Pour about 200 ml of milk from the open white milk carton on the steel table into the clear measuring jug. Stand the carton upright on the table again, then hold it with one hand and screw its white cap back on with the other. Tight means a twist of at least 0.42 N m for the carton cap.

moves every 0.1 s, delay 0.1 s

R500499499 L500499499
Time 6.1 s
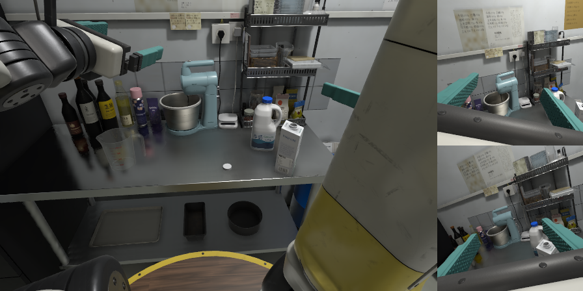C533 R567542373466507594594512533110e531483276 L456520381521507597592533478110e460495231

L500500499
L501503500499500500500
L502507502497500500500
L503512505496501501500
L503517508494501502500
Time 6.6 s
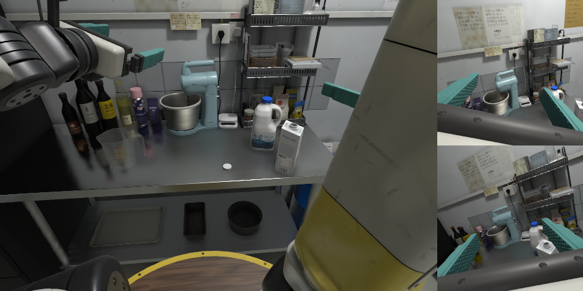C533 R567542373466507594594512533110e531483276 L457522382522510597592533476110e459494233

L505521511492501502500
L507525512490501502500
L508530513489501502500
L509534514488501503500
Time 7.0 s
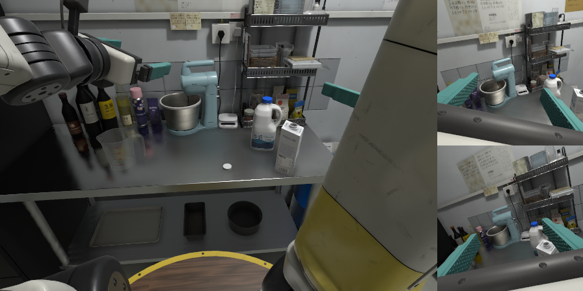C533 R567542373466507594594512533110e531483276 L460534389523525594590532470110e455490242

L510537514488501504500e492489531
L510540514487501505500e492489534
L511542514486501505500
L513543514487501505500
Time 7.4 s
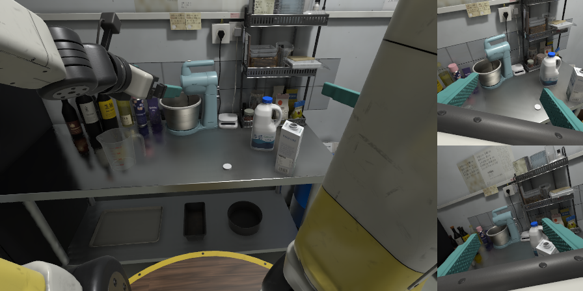C533 R568542373466507594594512533110e531483276 L464550395522542588588531463110e450485256

L514544514488502506500
L515544513488502507500
L517543513489502507500
L519541513490502507500
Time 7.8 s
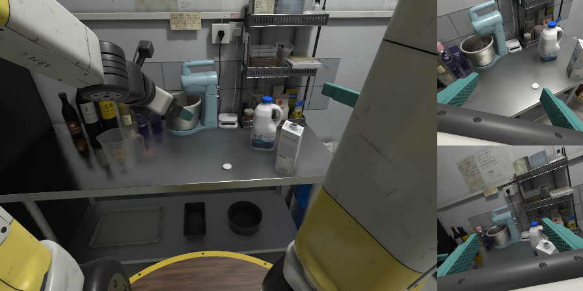C533 R567542373466507594594512533110e531483276 L470569401519560578584532455110e444483276

L522541513492502506500
L524538514494503506500
L527536515496503505500
L530533515497503504500e492514556
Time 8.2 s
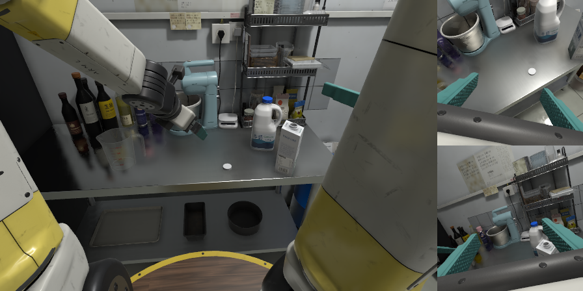C533 R567542373466507594594512533110e531483275 L480587408516570570578534448110e441485300

L535530514499503502500e492517556
L537527513501503501500e495521554
L541524513502503499500e498523553
L543522512503503497500e499526551
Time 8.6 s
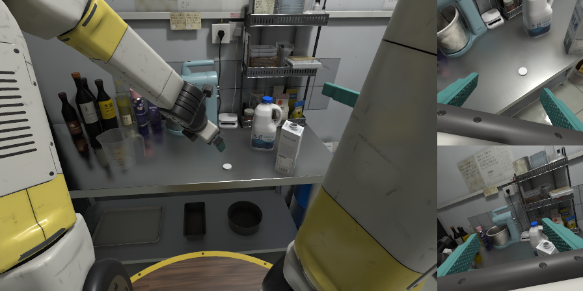C533 R568542373466507594594512533110e531483275 L498601415517571568575536444110e439494323

L545519510504503496500e501529549
L546515508504502494500e502531546
L546512508504501492500e503533543
L545509506505501491500e504534540
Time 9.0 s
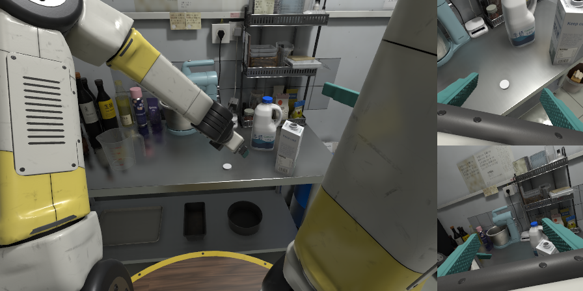C533 R568542373466507594594512533110e531483275 L515608419523567571576533444110e440507343

L544506504505500490500e505535536
L541504502504500489500e506535533
L538502502504499489500e506535530
L535501501504498488500e506534527
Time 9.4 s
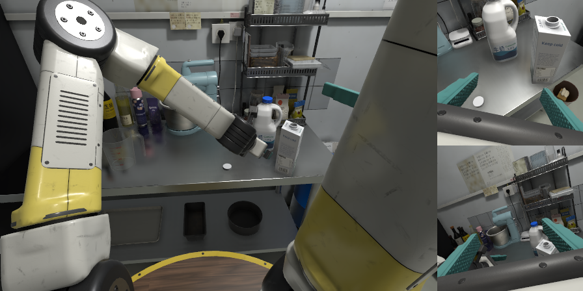C533 R568542373466507594594512533110e531483275 L536611421533557575581523446110e443521357

L532499500503498488500e507532523
L528498499503498489500e506530520
L524497499503498490500e506528517
L521497499502498490500e505526514
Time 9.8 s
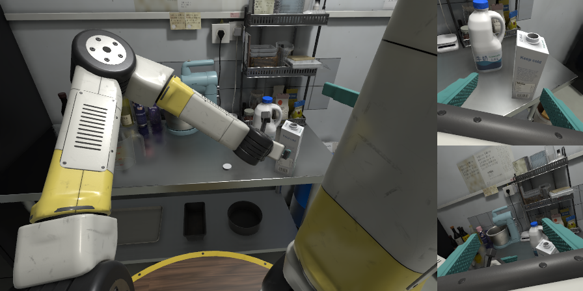C533 R568542373466507594594512533110e531483275 L548611422539549578585513450110e446534366

L517497499501498491500e505523512
L513497499501498493500e504519509
L510497499501498494500e504516507
L507498499501498495500e503512505
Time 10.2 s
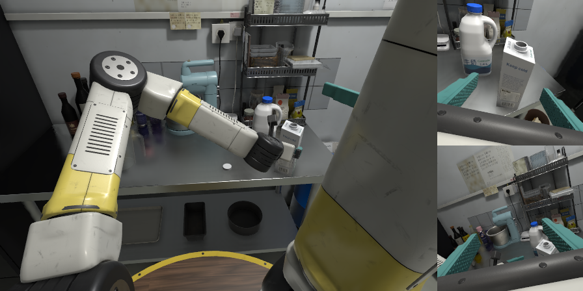C533 R568542373466507594594512533110e531483275 L555610422542543580588502453110e448542370

L504498498501499497500e502508504
L502498498
hold
hold
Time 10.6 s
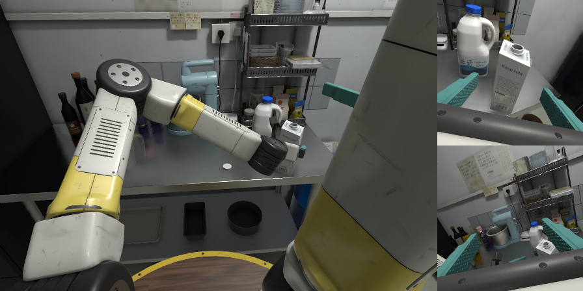C533 R567542373466507594594512533110e531483275 L557610422542541581589500454110e449544371

hold
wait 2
L498499498
hold
hold
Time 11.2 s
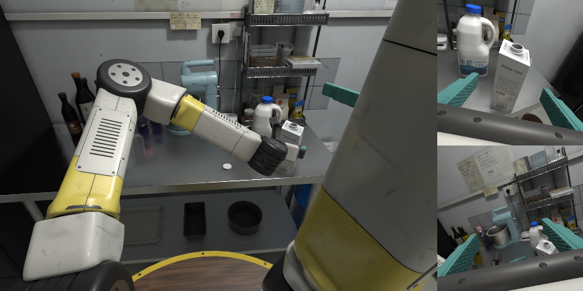C533 R567542373466507594594512533110e531483275 L556610421542541581589500454110e449544371

hold
L504504508
L509511517
L514518525
L516522531500501499500
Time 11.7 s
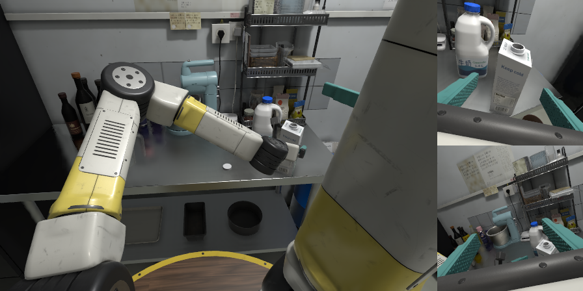C533 R568542373466507594594512533110e531483275 L560614428542541581589500454110e453549373

L517524535
L517523534
L515520529
L513516523
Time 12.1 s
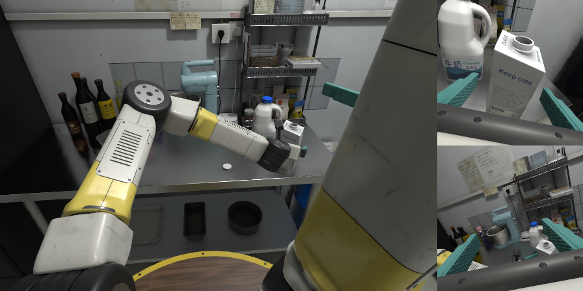C533 R568542373466507594594512533110e531483275 L567624442543541581588500453110e460560376

L508511516
L505506510
L502502505
hold
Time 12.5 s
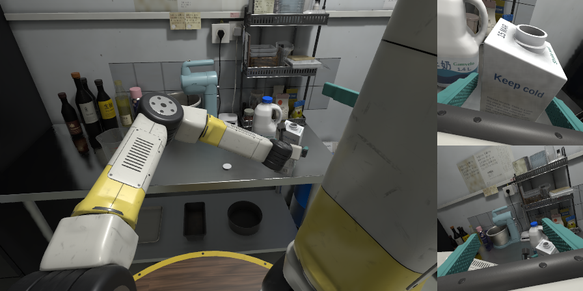C533 R567542373466507594594512533110e531483275 L571628448543541581588500453110e463564376

hold
L499498499500500500460
L499498499500500500460
L499499499500500500460
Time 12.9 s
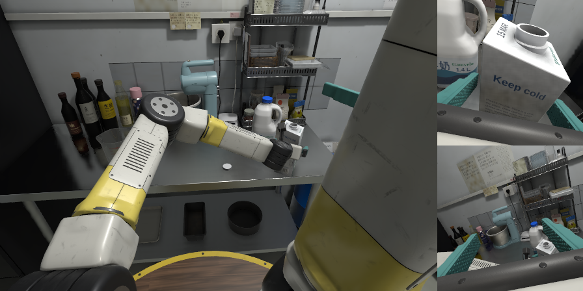C533 R567542373466507594594512533110e531483275 L571628449543541581588500453106e463564376

L499499499500500500460
L499499499500500500460
L499499499501500500460
L499499499501500499490
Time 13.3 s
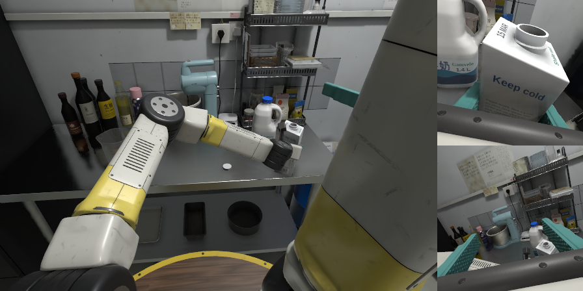C533 R567542373466507594594512533110e531483275 L571628448543541581588500453068e463564376

L499499499500500499490
L499499499500500500490
hold
hold
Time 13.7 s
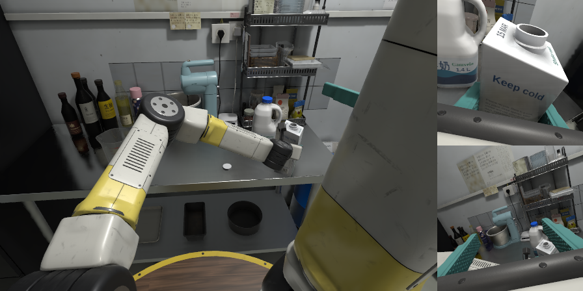C533 R567542373466507594594512533110e531483275 L571628448543541580588500453069e463564376

hold
hold
hold
hold
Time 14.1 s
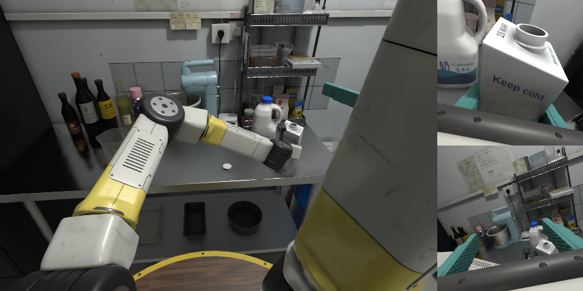C533 R567542373466507594594512533110e531483275 L571628448543541580588500453069e463564376

L490491498
L480483498500500499500
R498499498 L469474499500500497500
L462469498499500496500
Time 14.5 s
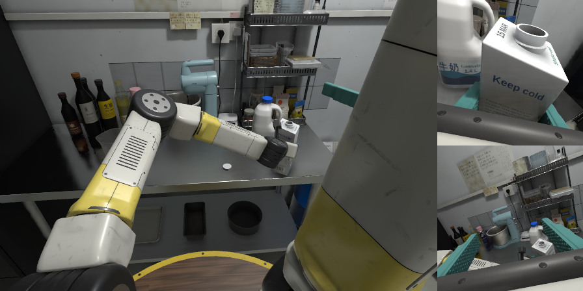C533 R567543373466507594594512533110e530483275 L563624448544541580588498453069e455560376

L456471498497499494500
L454476499496499491500
L453481499496499490500
L452483500497499490500
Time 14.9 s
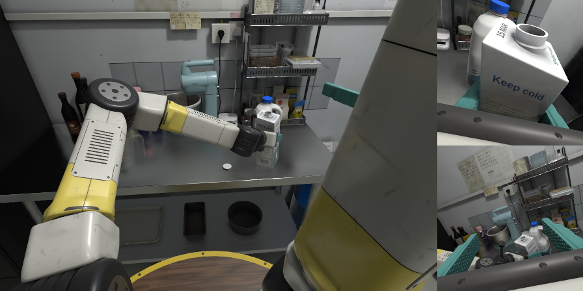C533 R567543373466507594594512533110e531483275 L544615447547541578588485455069e433554372

L451485500497500491500
L450487500497500491500
L450489500496499491500
L451490500496499492500
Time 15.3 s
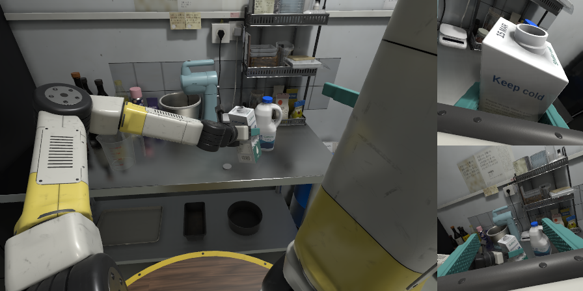C533 R567542373466507594594512533110e531483275 L523611448552539576585471457069e411555363

L451492500497500492500
L450493499497500492500
L450495499497499493500
L451494499497499493500
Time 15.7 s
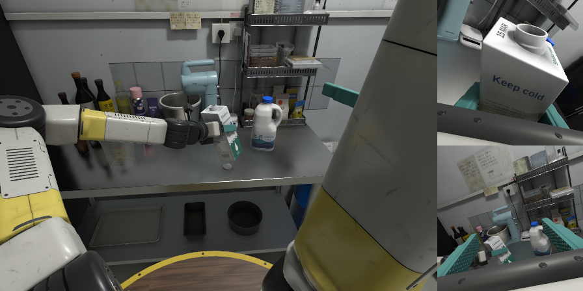C533 R567542373466507594594512533110e531483275 L501609448556537574582459459069e393557351

L451495500497499493500
L450496500497499493500
L451497499497499493500
L451497498497499493500
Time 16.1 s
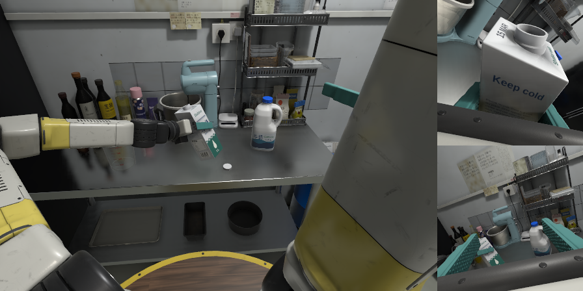C533 R567542373466507594594512533110e531483275 L477608448559534573577448463069e380559338

L451497498497500493500
L451497498497500494500
L451497499497499494500
L451496498497499493500
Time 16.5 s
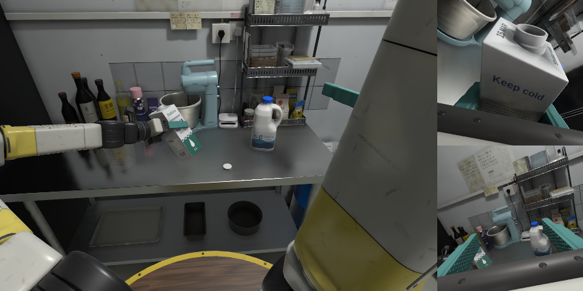C533 R567542373466507594594512533110e531483275 L458608447562532572572440465069e373558327

L451496497497499493500
L451496497497499494500e492500483
L452496498497499494500e493501486
L454496498496499492500
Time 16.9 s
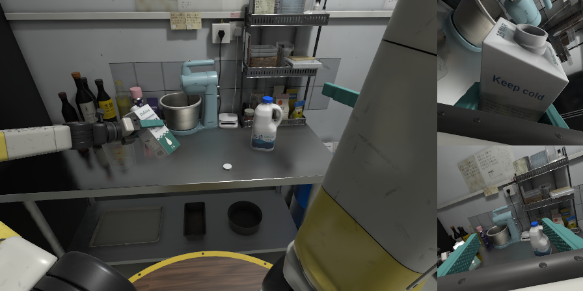C533 R567542373466507594594512533110e531483275 L437607447564530571566432469069e369558319

L468492499495499489500
L484490501494500486500
L494491502494500487500
L497494501496500491500
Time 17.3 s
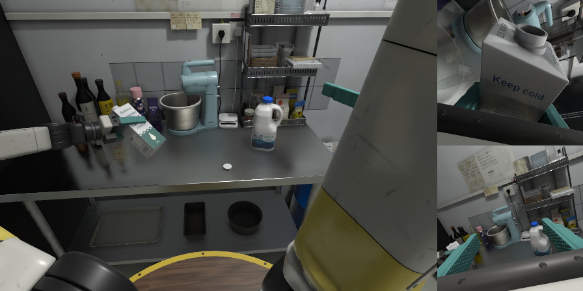C533 R567542373466507594594512533110e531483275 L426605447569523569551418476069e368559318

L500496500498499495500
hold
hold
hold
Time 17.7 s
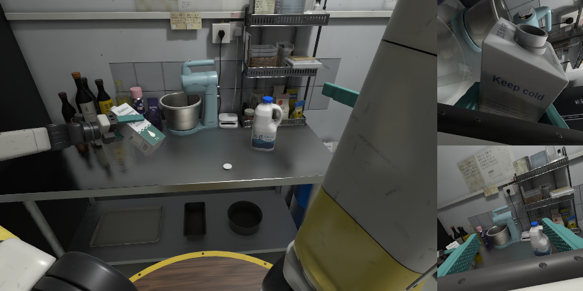C533 R567542373466507594594512533110e531483275 L426604447569522569549416477069e368559318

hold
hold
L502497499499500499500
L503497499
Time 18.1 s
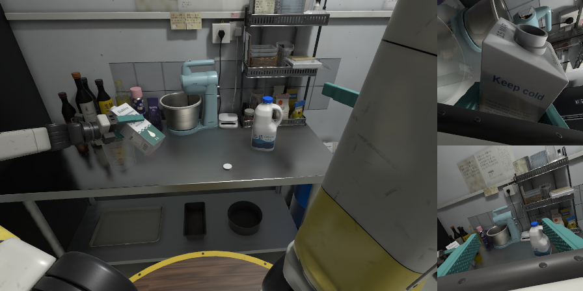C533 R567542373466507594594512533110e531483275 L426604447569522569549416477069e368559318

hold
hold
L501497499
hold
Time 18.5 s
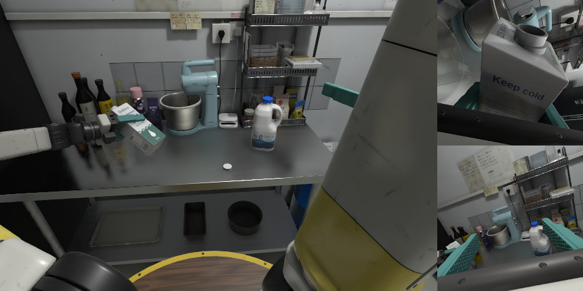C533 R567542373466507594594512533110e531483275 L427604447569522569549416478069e368559318

hold
hold
hold
hold
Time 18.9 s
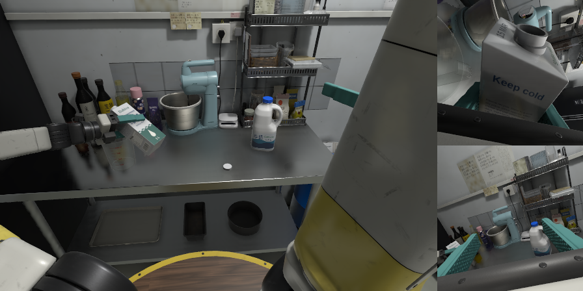C533 R567542373466507594594512533110e531483275 L427604447569522569549416478069e368559318

hold
hold
hold
hold
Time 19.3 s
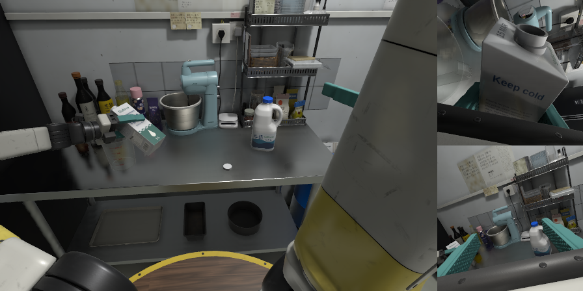C533 R567542373466507594594512533110e531483275 L427604447569522569549416478069e368559318

hold
hold
L501497499499500496500
L501497499497500493500
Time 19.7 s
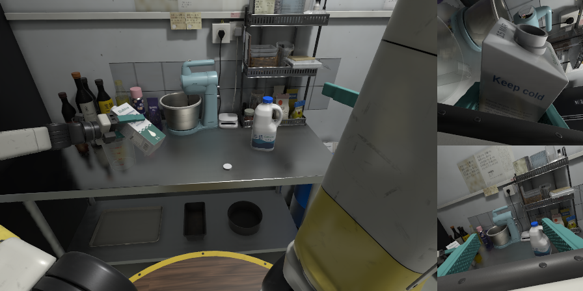C533 R567542373466507594594512533110e531483275 L427604447570520568546414478069e368560318

L502497498496500492500
L503496498496500492500
L503495498497500492500
L503494498497500493500
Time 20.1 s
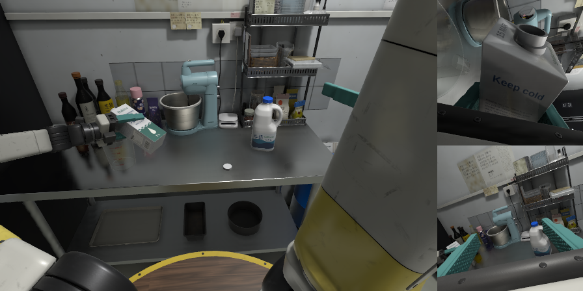C533 R567542373466507594594512533110e531483275 L428603447572516567536408483069e368562319

L503494498497500494500
L502493498497500494500
L502494498498500495500
L501496498499500497500
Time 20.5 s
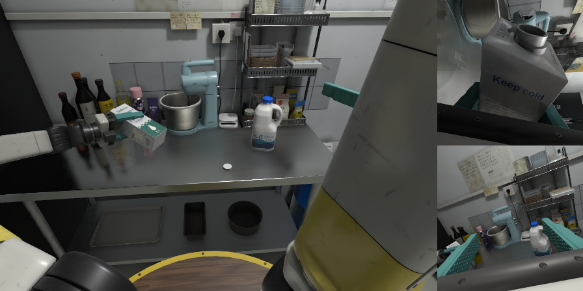C533 R567542373466507594594512533110e531483275 L428602447573513567530406486069e368562319

L501497499499500498500
L501497499
hold
hold
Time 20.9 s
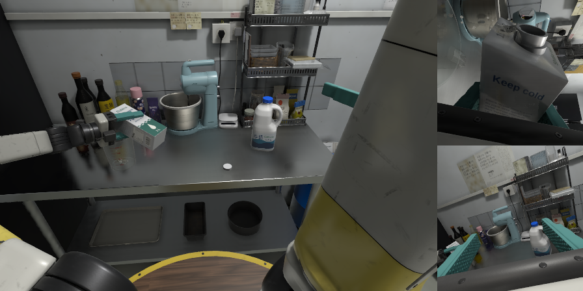C533 R567542373466507594594512533110e531483275 L428602447573513567529405487069e368562319

hold
hold
L501496499499500497500
L502494499498500495500
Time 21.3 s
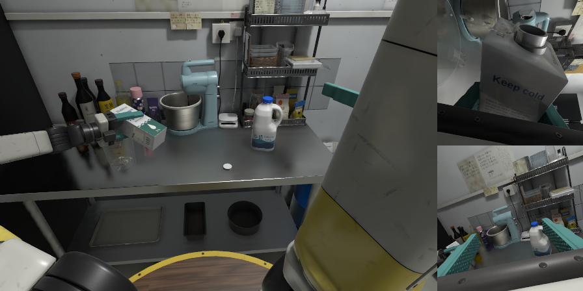C533 R567542373466507594594512533110e531483275 L428601447573512567526404488069e368562319

L502494499498500495500
L502495498498500496500
L501496498498500496500
L501496499
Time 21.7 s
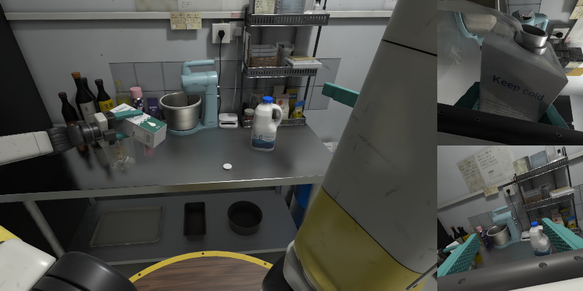C533 R567542373466507594594512533110e531483275 L429600447574510566521403490069e368563319

L501497499499500498500
hold
hold
hold
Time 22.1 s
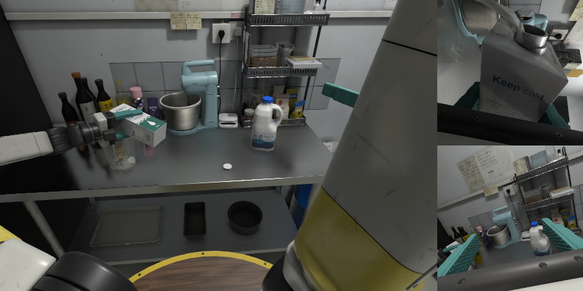C533 R567542373466507594594512533110e531483275 L429600447574509566520402491069e368563319

hold
L501497499500500499500
L501497499499500498500
L501497499499500498500
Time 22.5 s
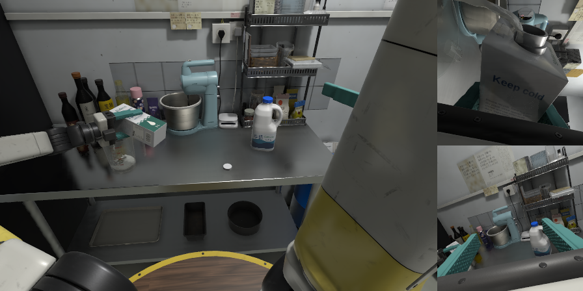C533 R567542373466507594594512533110e531483275 L429600447574509566519402491069e368563319

L501497499499500498500
hold
L501497499
L501497499500500499500
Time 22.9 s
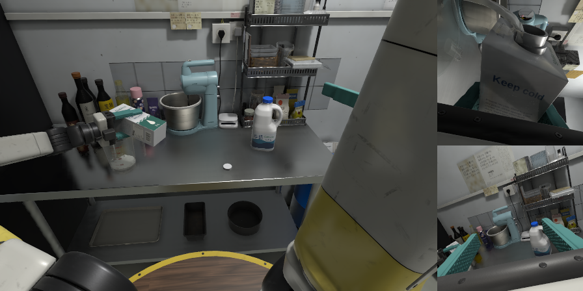C533 R567542373466507594594512533110e531483275 L429599447574508566518402492069e368563319

hold
hold
hold
L501497499499500498500
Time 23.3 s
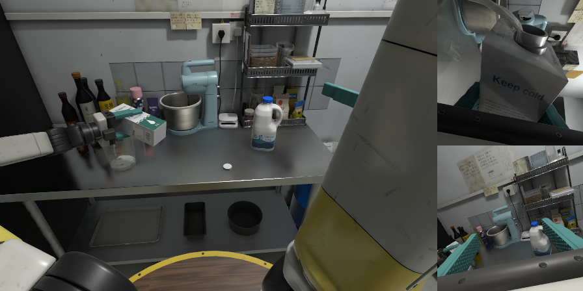C533 R567542373466507594594512533110e531483275 L429599447574508566517402492069e368564319

L501497499499500497500
L501497499499500497500
L501496499499500498500
L501496499499500498500
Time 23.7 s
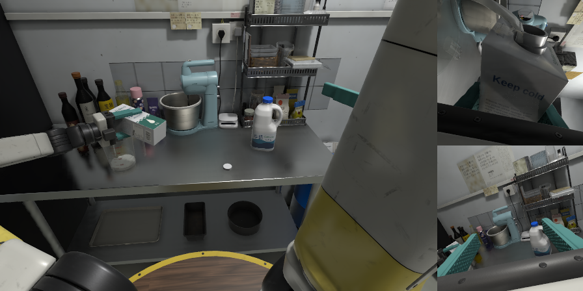C533 R567542373466507594594512533110e531483275 L429599447575506566514401493069e368564319

hold
hold
hold
hold
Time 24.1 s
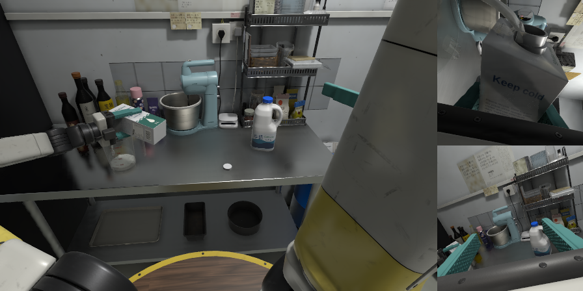C533 R567542373466507594594512533110e531483275 L429599447575506566513401494069e368564319

L501498499499500499500
L501497499
L501497499500500499500
L501497498500500499500
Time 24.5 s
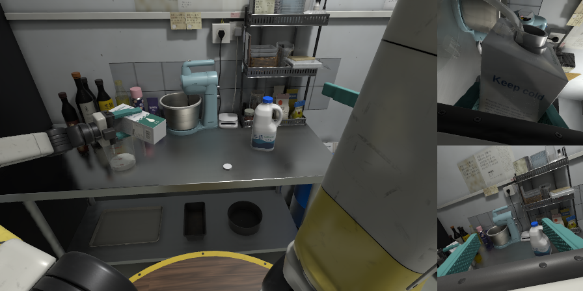C533 R567542373466507594594512533110e531483275 L429598447575505566512401494069e368564319

hold
L501497499499500499500
hold
hold
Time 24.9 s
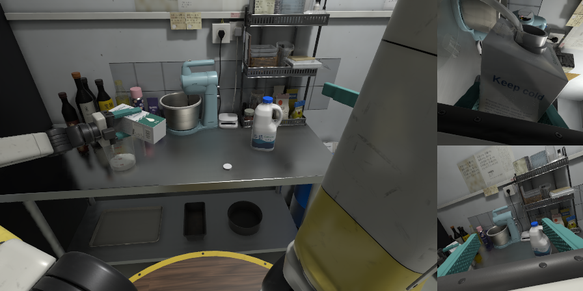C533 R567542373466507594594512533110e531483275 L429598447575505566511401495069e368564319

hold
hold
hold
hold
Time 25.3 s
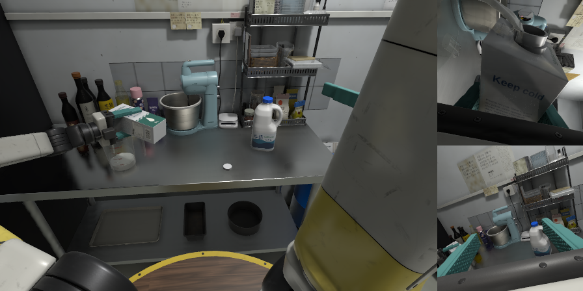C533 R567542373466507594594512533110e531483275 L429598447575505566511401495069e368564319

L501499499501500500500
L501501499503500504500e500503501
L501503499504500509500e500499501
L500504499505500512500
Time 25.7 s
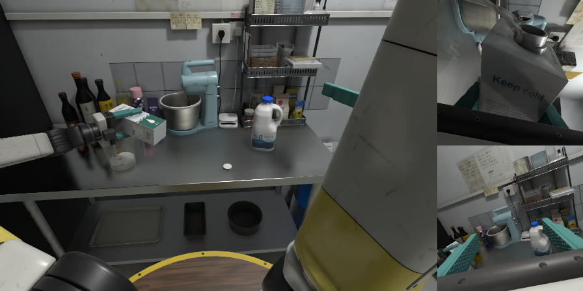C533 R567542373466507594594512533110e531483275 L429600447574508566518402491069e368564319

L499506499505500512500
L499506499504500509500
L500503500503501506500
L500500500502500503500
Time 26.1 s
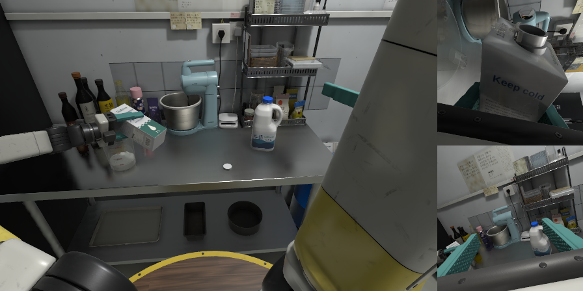C533 R567542373466507594594512533110e531483275 L428603447573515567533407484069e368562319

L501498499
hold
hold
hold
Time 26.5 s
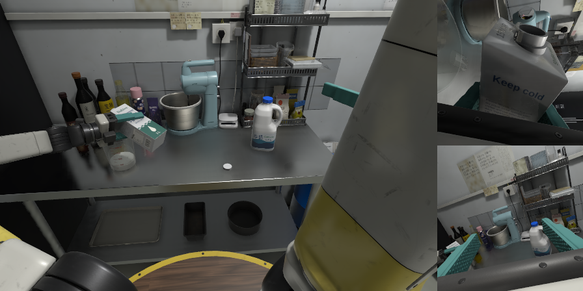C533 R567542373466507594594512533110e531483275 L428603447572515567534407484069e368562319

hold
hold
hold
hold
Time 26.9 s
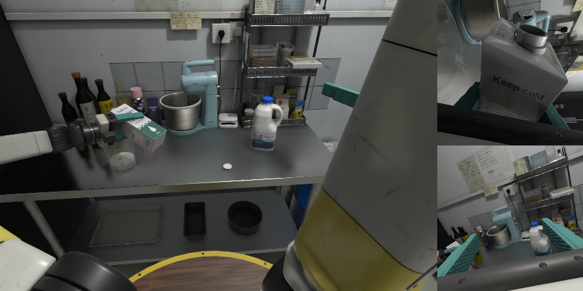C533 R567542373466507594594512533110e531483275 L428603447572515567534407484069e368562319

hold
hold
hold
hold
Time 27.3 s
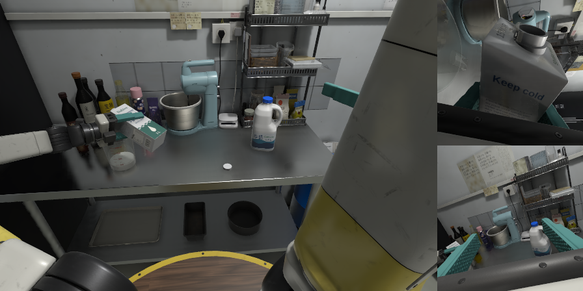C533 R567542373466507594594512533110e531483275 L428603447572515567534407484069e368562319

R500506504500495494500 L500500499501500504500
R499514510499489486500 L499501500503500508500
R498523518499484480500 L500501500505501511500
R496529524500480475500 L500502499507500514500
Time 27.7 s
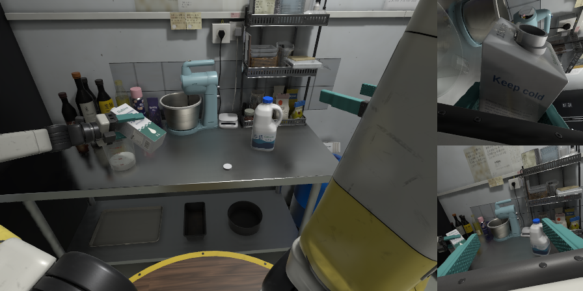C533 R567548378455515588588495546110e540482281 L427604447571520568544413480069e368560319

R495534527501477473500 L503504498508500515500
R493535527502477474500 L507505496507500515500
R491536526503477475500 L514508495506499515500
R490537525504476475500 L519510495506498516500
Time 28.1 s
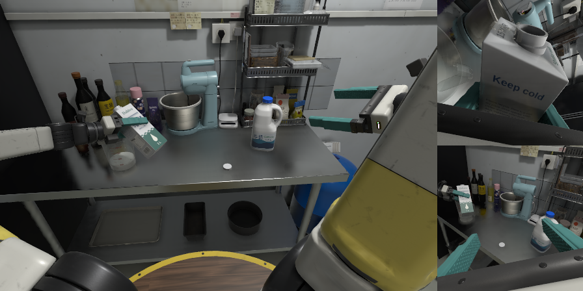C533 R562566391435537566553460575110e557485294 L431608446563530572566431471069e368557317

R489537525505475476500 L525511494506498516500
R488537525506475477500 L529511494506498515500
R487537524507474477500 L532511494506498515500
R486536523507474478500 L533510494506498516500
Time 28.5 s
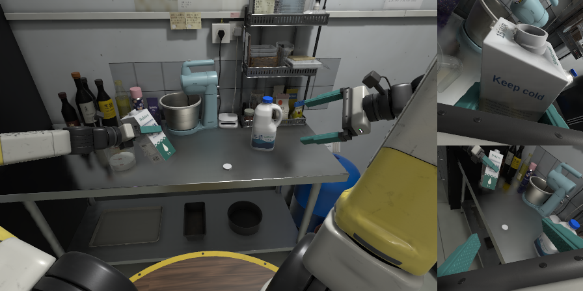C533 R557582402430556543503442581110e567491310 L444614444551537578582454468069e368558318

R484535523507473479500 L532509493506498516500
R483535522508473480495 L531509494506497515500e511497521
R483535521509472481500 L529511495506497515500e515496526
R483534521508472481490 L526512495506497516500e516497527
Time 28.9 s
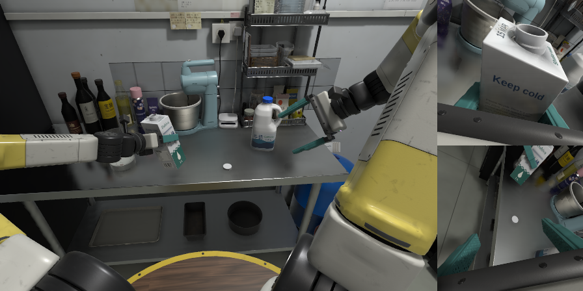C533 R550596411434571524459439568106e571498325 L455618443539540583592475468069e373558327

R481533521508472482500 L521514495505498516500e517501527
R480531521509471483494 L516515496505498514500e516504526
R479531521509470484500 L511514497503498509500e512508520
R478530521508470484494 L507512497501499504500e507510513
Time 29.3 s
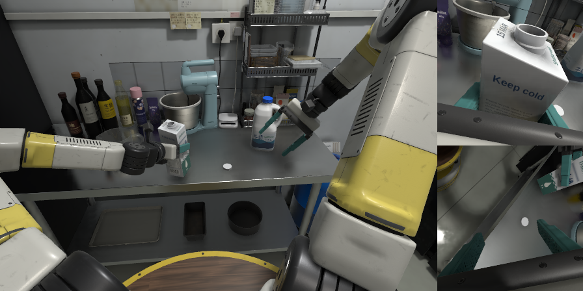C533 R540612422449586505418449527088e568507341 L463626441527541587596498471069e379559336

R477529520508470484500 L503509498500500502500
R476528520508470485495 L501505498
R475528520508469486500 L501502498
R474528520508469486495
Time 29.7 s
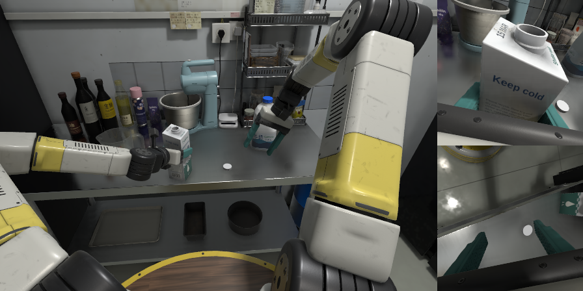C533 R531623430466594497407466486083e559515355 L464628441527541587596499471069e379562338

R472527520508469486500 L500499499
R470526520507468487495
R468526520507468487500
R467526519507469488497
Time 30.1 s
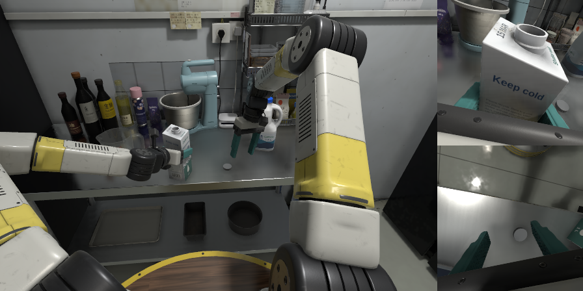C533 R516637441490599496424490435070e544525367 L464628441527541587596499471069e379561338

R471521515506474490500
R479516510504481492500
R489508505503490496500 L501499499501500500500
hold
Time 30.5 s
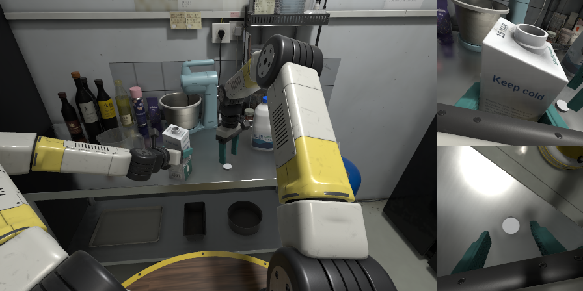C533 R508643445500600499441499419070e533532371 L464628441527541587596499471069e380562338

hold
hold
R501499499500500500500
L500499499
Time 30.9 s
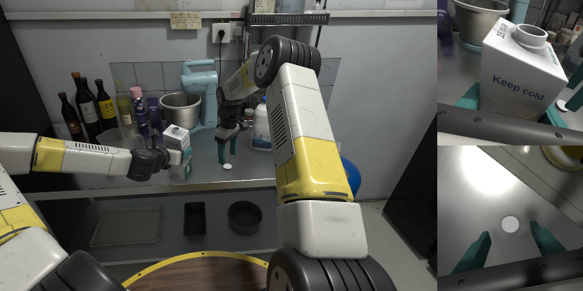C533 R509643445500600500442500419070e533531371 L464628441527541587596499471069e380562338

R501503499500500500492
R500510498
R501517498500501500484
R501520498
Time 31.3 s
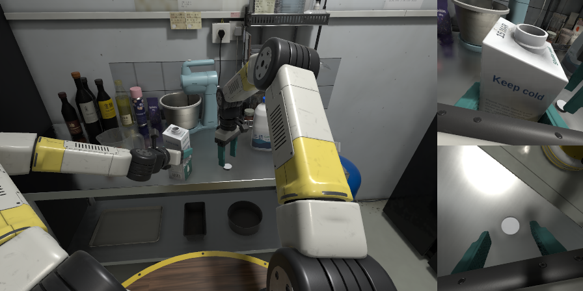C533 R509647445500600500441500419054e533533373 L464628441527541587596499471069e379562338

R501517498500500500496
R500512498
R500507498
hold
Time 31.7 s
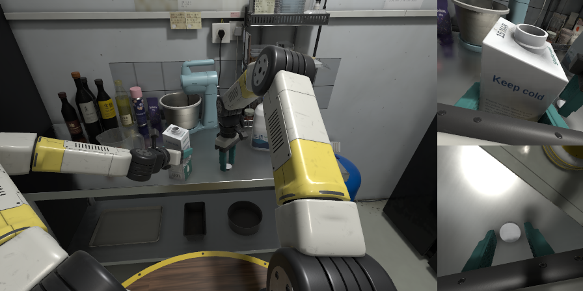C533 R509653444500600500441500419050e532537374 L464628441527541587596499471069e379562338

hold
R501499499500500500460
R501499499500500500460
R501499499500500500465
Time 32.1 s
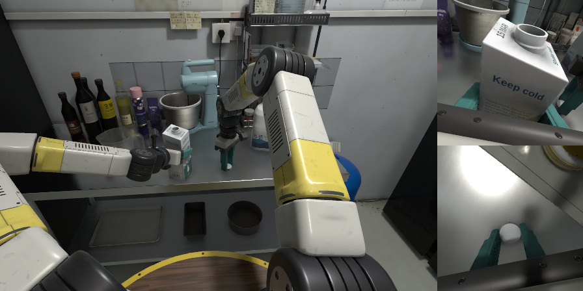C533 R509653444500600499441500419035e533537374 L464628441527541587596499471069e379562338

hold
hold
hold
hold
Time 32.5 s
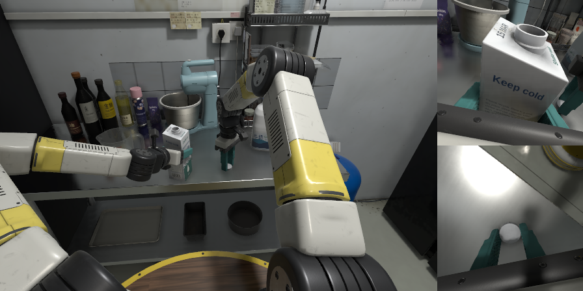C533 R509653444500600499441500419035e533537374 L464628441527541587596499471069e379562338

hold
hold
hold
hold
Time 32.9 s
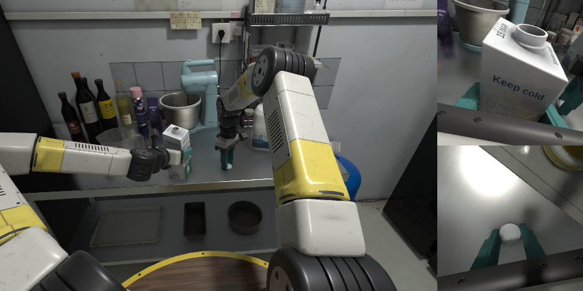C533 R509653444500600499441500419035e533537374 L464628441527541587596499471069e379562338

R500499498
hold
hold
R501499499
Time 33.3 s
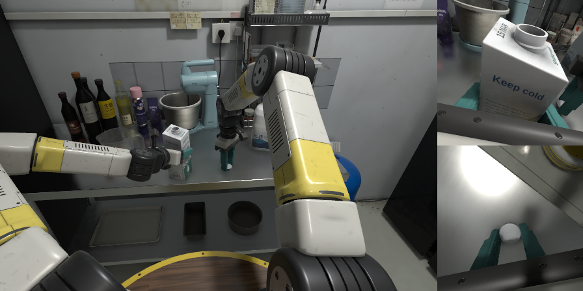C533 R509653444500600499441500419035e533536374 L464628441527541587596499471069e379562338

R500498499
R496490496
R490480492
R485469488500496500500
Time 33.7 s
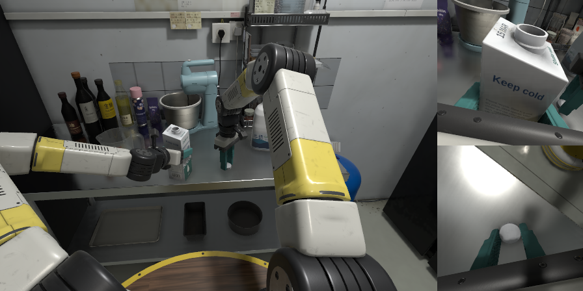C533 R507649443500600500441500419035e532533372 L464628441527541587596499471069e379562338

R483462486500492500500
R484457485500484500500
R485456486500475500500
R486455487499471500500
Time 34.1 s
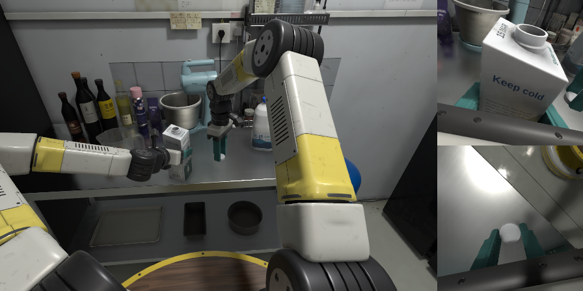C533 R500631437500600501462501407035e532522365 L464628441527541587596499471069e379562338

R486455488499471500500
R486454489500470500500
R485455490500468500500
R484459491499467500500
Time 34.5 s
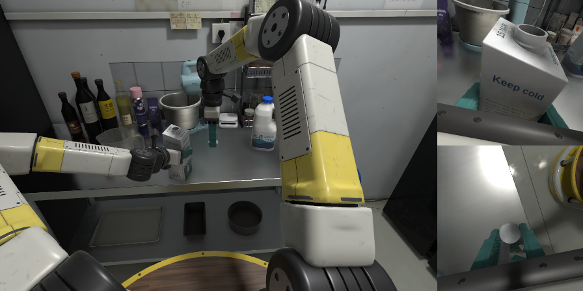C533 R492609432500600500514500401035e533514359 L464628441527541587596499471069e379562338

R482463492499468500500
R479467492500468501500
R475472493500467501500
R470480494500467500500
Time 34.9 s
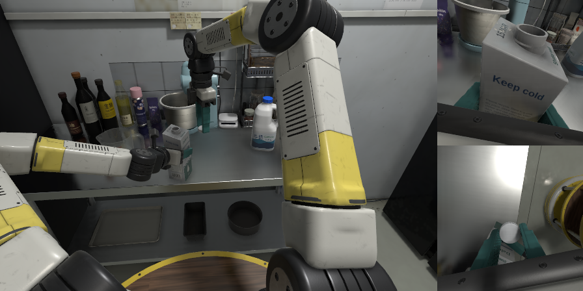C533 R482596429500600500560500420035e532512357 L464628441527541587596499471069e379562338

R465488495500468500500
R460496496500469500500
R458503496500470500500
R465507497501477500500
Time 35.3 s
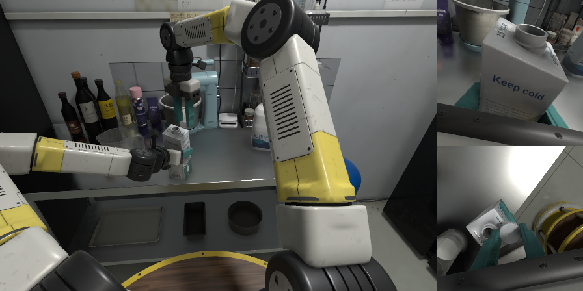C533 R467595428500600499587499451035e523518361 L464628441527541587596499471069e380562338

R474507498501485501500
R486505498500492501500
hold
hold
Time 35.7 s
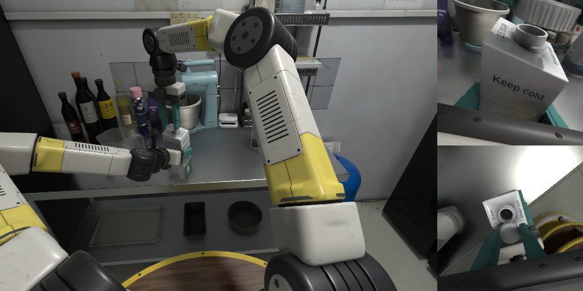C533 R459597428500600499593500464035e519521363 L464628441527541587596499471069e380562338

hold
hold
R503500504
R505501509
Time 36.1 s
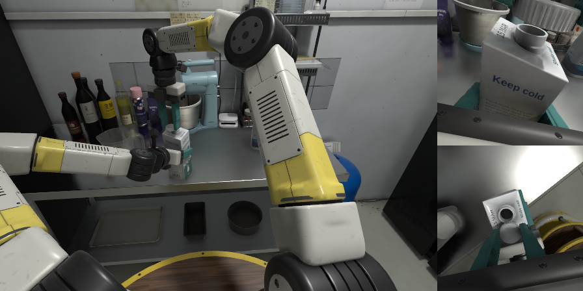C533 R460597429500600500593500464035e519521363 L464628441527541587596499471069e380562338

R505503511501499500500
R505503511
R505505508
R504506505
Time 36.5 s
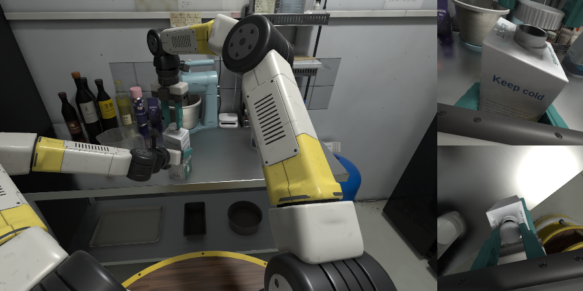C533 R461599433500600500594500465035e518524366 L464628441527541587596499471069e380562338

R502505502
R501505500
R501504499
R501503499
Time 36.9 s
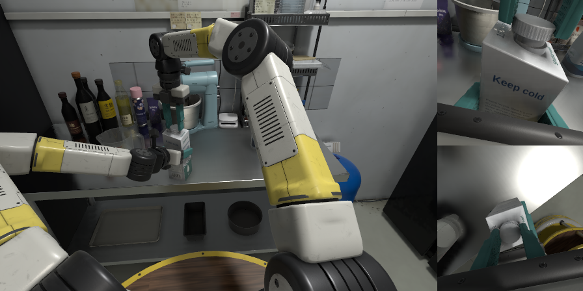C533 R462602434500600500594500465035e518526366 L464628441527541587596500471069e380562338

R501502499
hold
hold
R501501499500512500500
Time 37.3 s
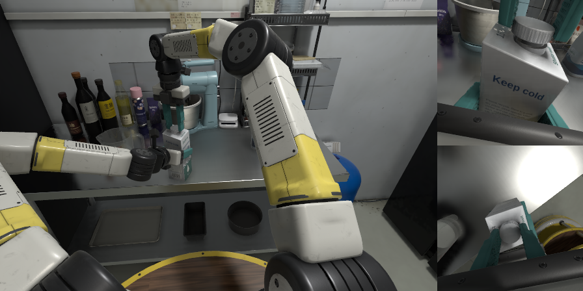C533 R462602434500600500593500463035e518526366 L464628441527541587596500471069e380561338

R501501499500525500500e498503502
R501501499500537500500
R501501499500547500500
R501501499501552500500
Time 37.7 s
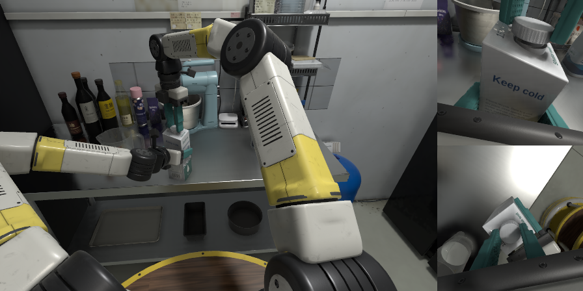C533 R462602434500600500564500423035e516525365 L464628441527541587596500471069e380561338

R501501498501554500500
R501501498500555500500
R501501498500555500500
R501501498500555500500
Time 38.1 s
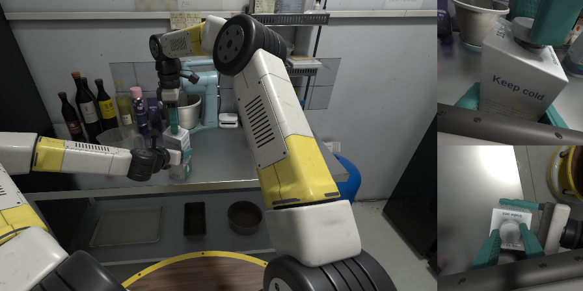C533 R462602434500600500487500401035e513522363 L464628441527541587596500471069e380561338

R501501498500554500500
R501501498500554500500
R501501498500555500500
R501501498500555500500
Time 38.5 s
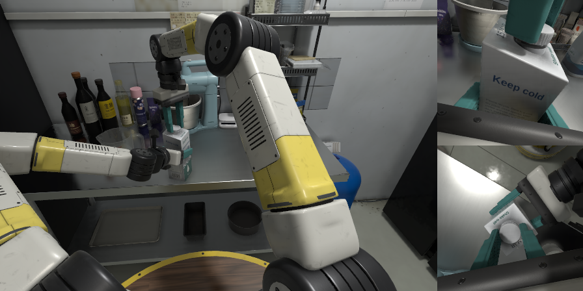C533 R462602434500600500419500442035e509521360 L464628441527541587596500471069e380562338

R500501498500555500500
R500501498500554500500
R500501498500554500500
R500502498500555500500
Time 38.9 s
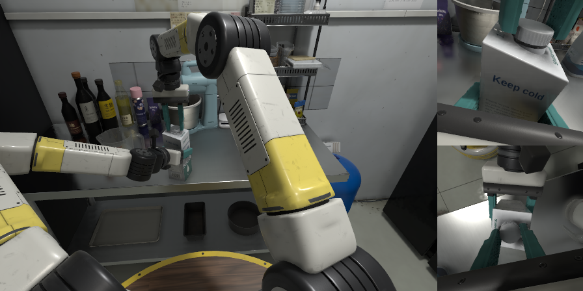C533 R462602434500600500402500519035e504520358 L464628441527541587596499471069e380562338

R500502498500555501500
R500502498500555501500
R500502498500554500500
R500502498500554500500
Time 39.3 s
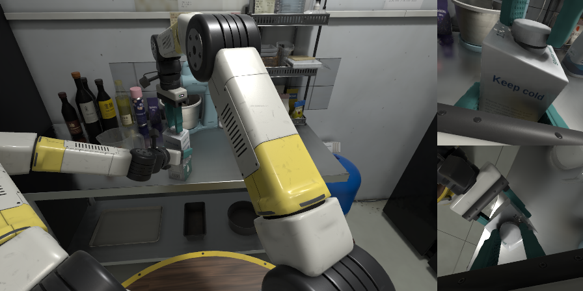C533 R462602434500600500447500585035e500520356 L464628441527541587596499471069e380562338

R500502498500553501500
R500502499500547501500
R500502499500538500500
R500501499500529500500
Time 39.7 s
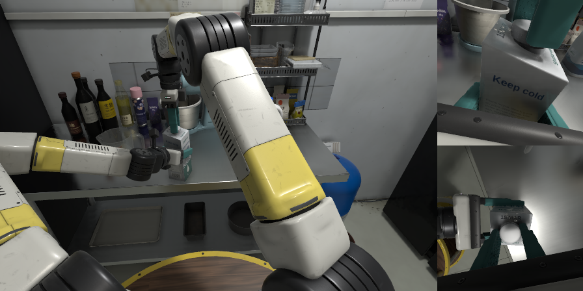C533 R461602434500600500518500598035e496520354 L464628441528541587595499470069e379562338

R500502499500523500500
R500502499500518501500
R500502499501515501500
R500502499501510500500
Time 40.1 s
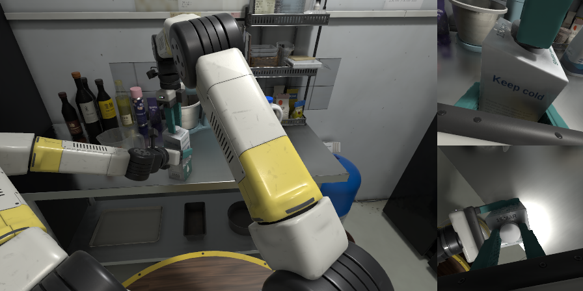C533 R462602434500600500537500593035e495520353 L464628441529541587595499469069e379562337

hold
hold
R501502499500503500517 L501500500501497500540
L501500500501497500540
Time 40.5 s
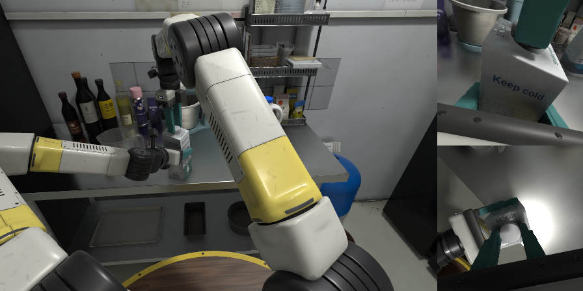C533 R462603434500600500539500592035e494520354 L464628441529541587595499469069e379562337

L501500500501497500540
L501500500501498500540
L501499499501499500524
R501498498
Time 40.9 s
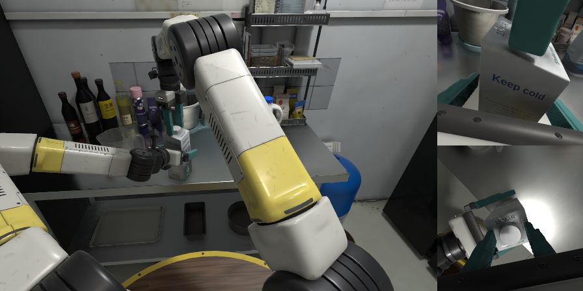C533 R461603434500600500541500591052e494520353 L464629441527540587596500470109e380562338

R501497498500500501509 L501498498
R501489499 L499493491
R502479498501500500517 L496487483
R504470492504500501500 L493481474
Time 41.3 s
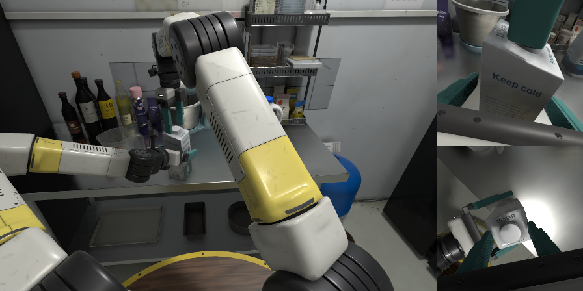C533 R462599434500600500541500591078e495519352 L463626437527540588596500471110e378560335

R507466486508500504513 L492476468
R511471479511500506500e525456462 L490474464
R514479475513500507512 L490473464
R514483473514500507500 L491474465
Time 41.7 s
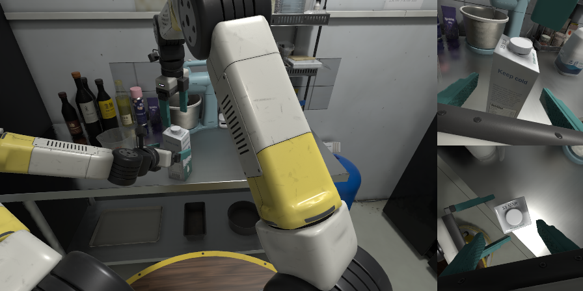C533 R466586425491598518542487590103e505501336 L458614421527540588596500471110e374548322

R513484474514500506507 L491475466
R511487478512500505500 L492479472
R508490483508500504500 L495485480
R505495491504500503500 L498492490
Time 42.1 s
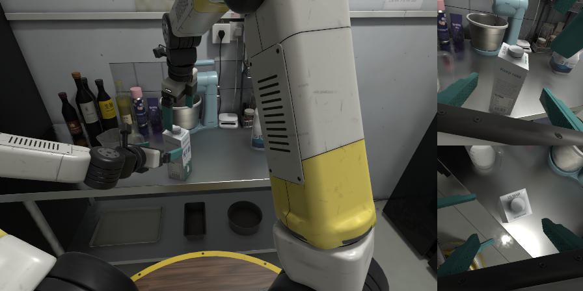C533 R469582417484593532543477587110e516489320 L455607411527540588596500471110e372538308

R503498497 L500497496
R502500499500500500500
R501499499
hold
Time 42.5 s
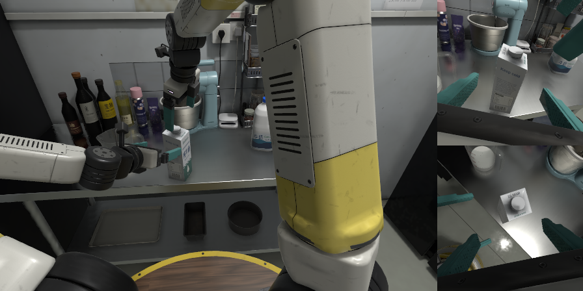C533 R470581417483593533543476587110e517489318 L454606410527540588596500471110e372537307

hold
hold
hold
hold
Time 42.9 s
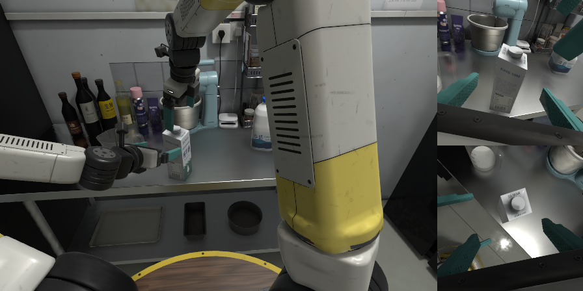C533 R470581417483593533543476587110e517489318 L454606410527540588596500471110e372537307

hold
hold
hold
hold
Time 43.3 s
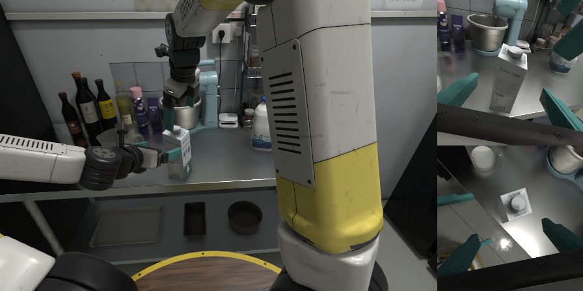C533 R470581417483593533543477587110e517489318 L454606410527540588596500471110e372537307

hold
hold
hold
hold
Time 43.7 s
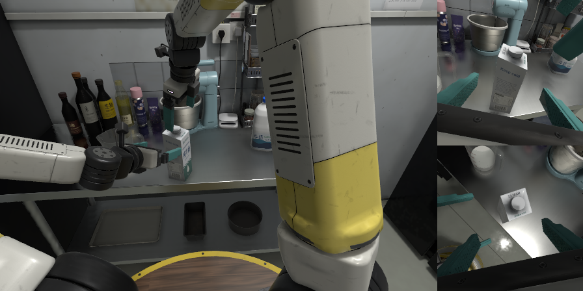C533 R470581417483593533543477587110e517489318 L454606410527540588596500471110e372537307

done
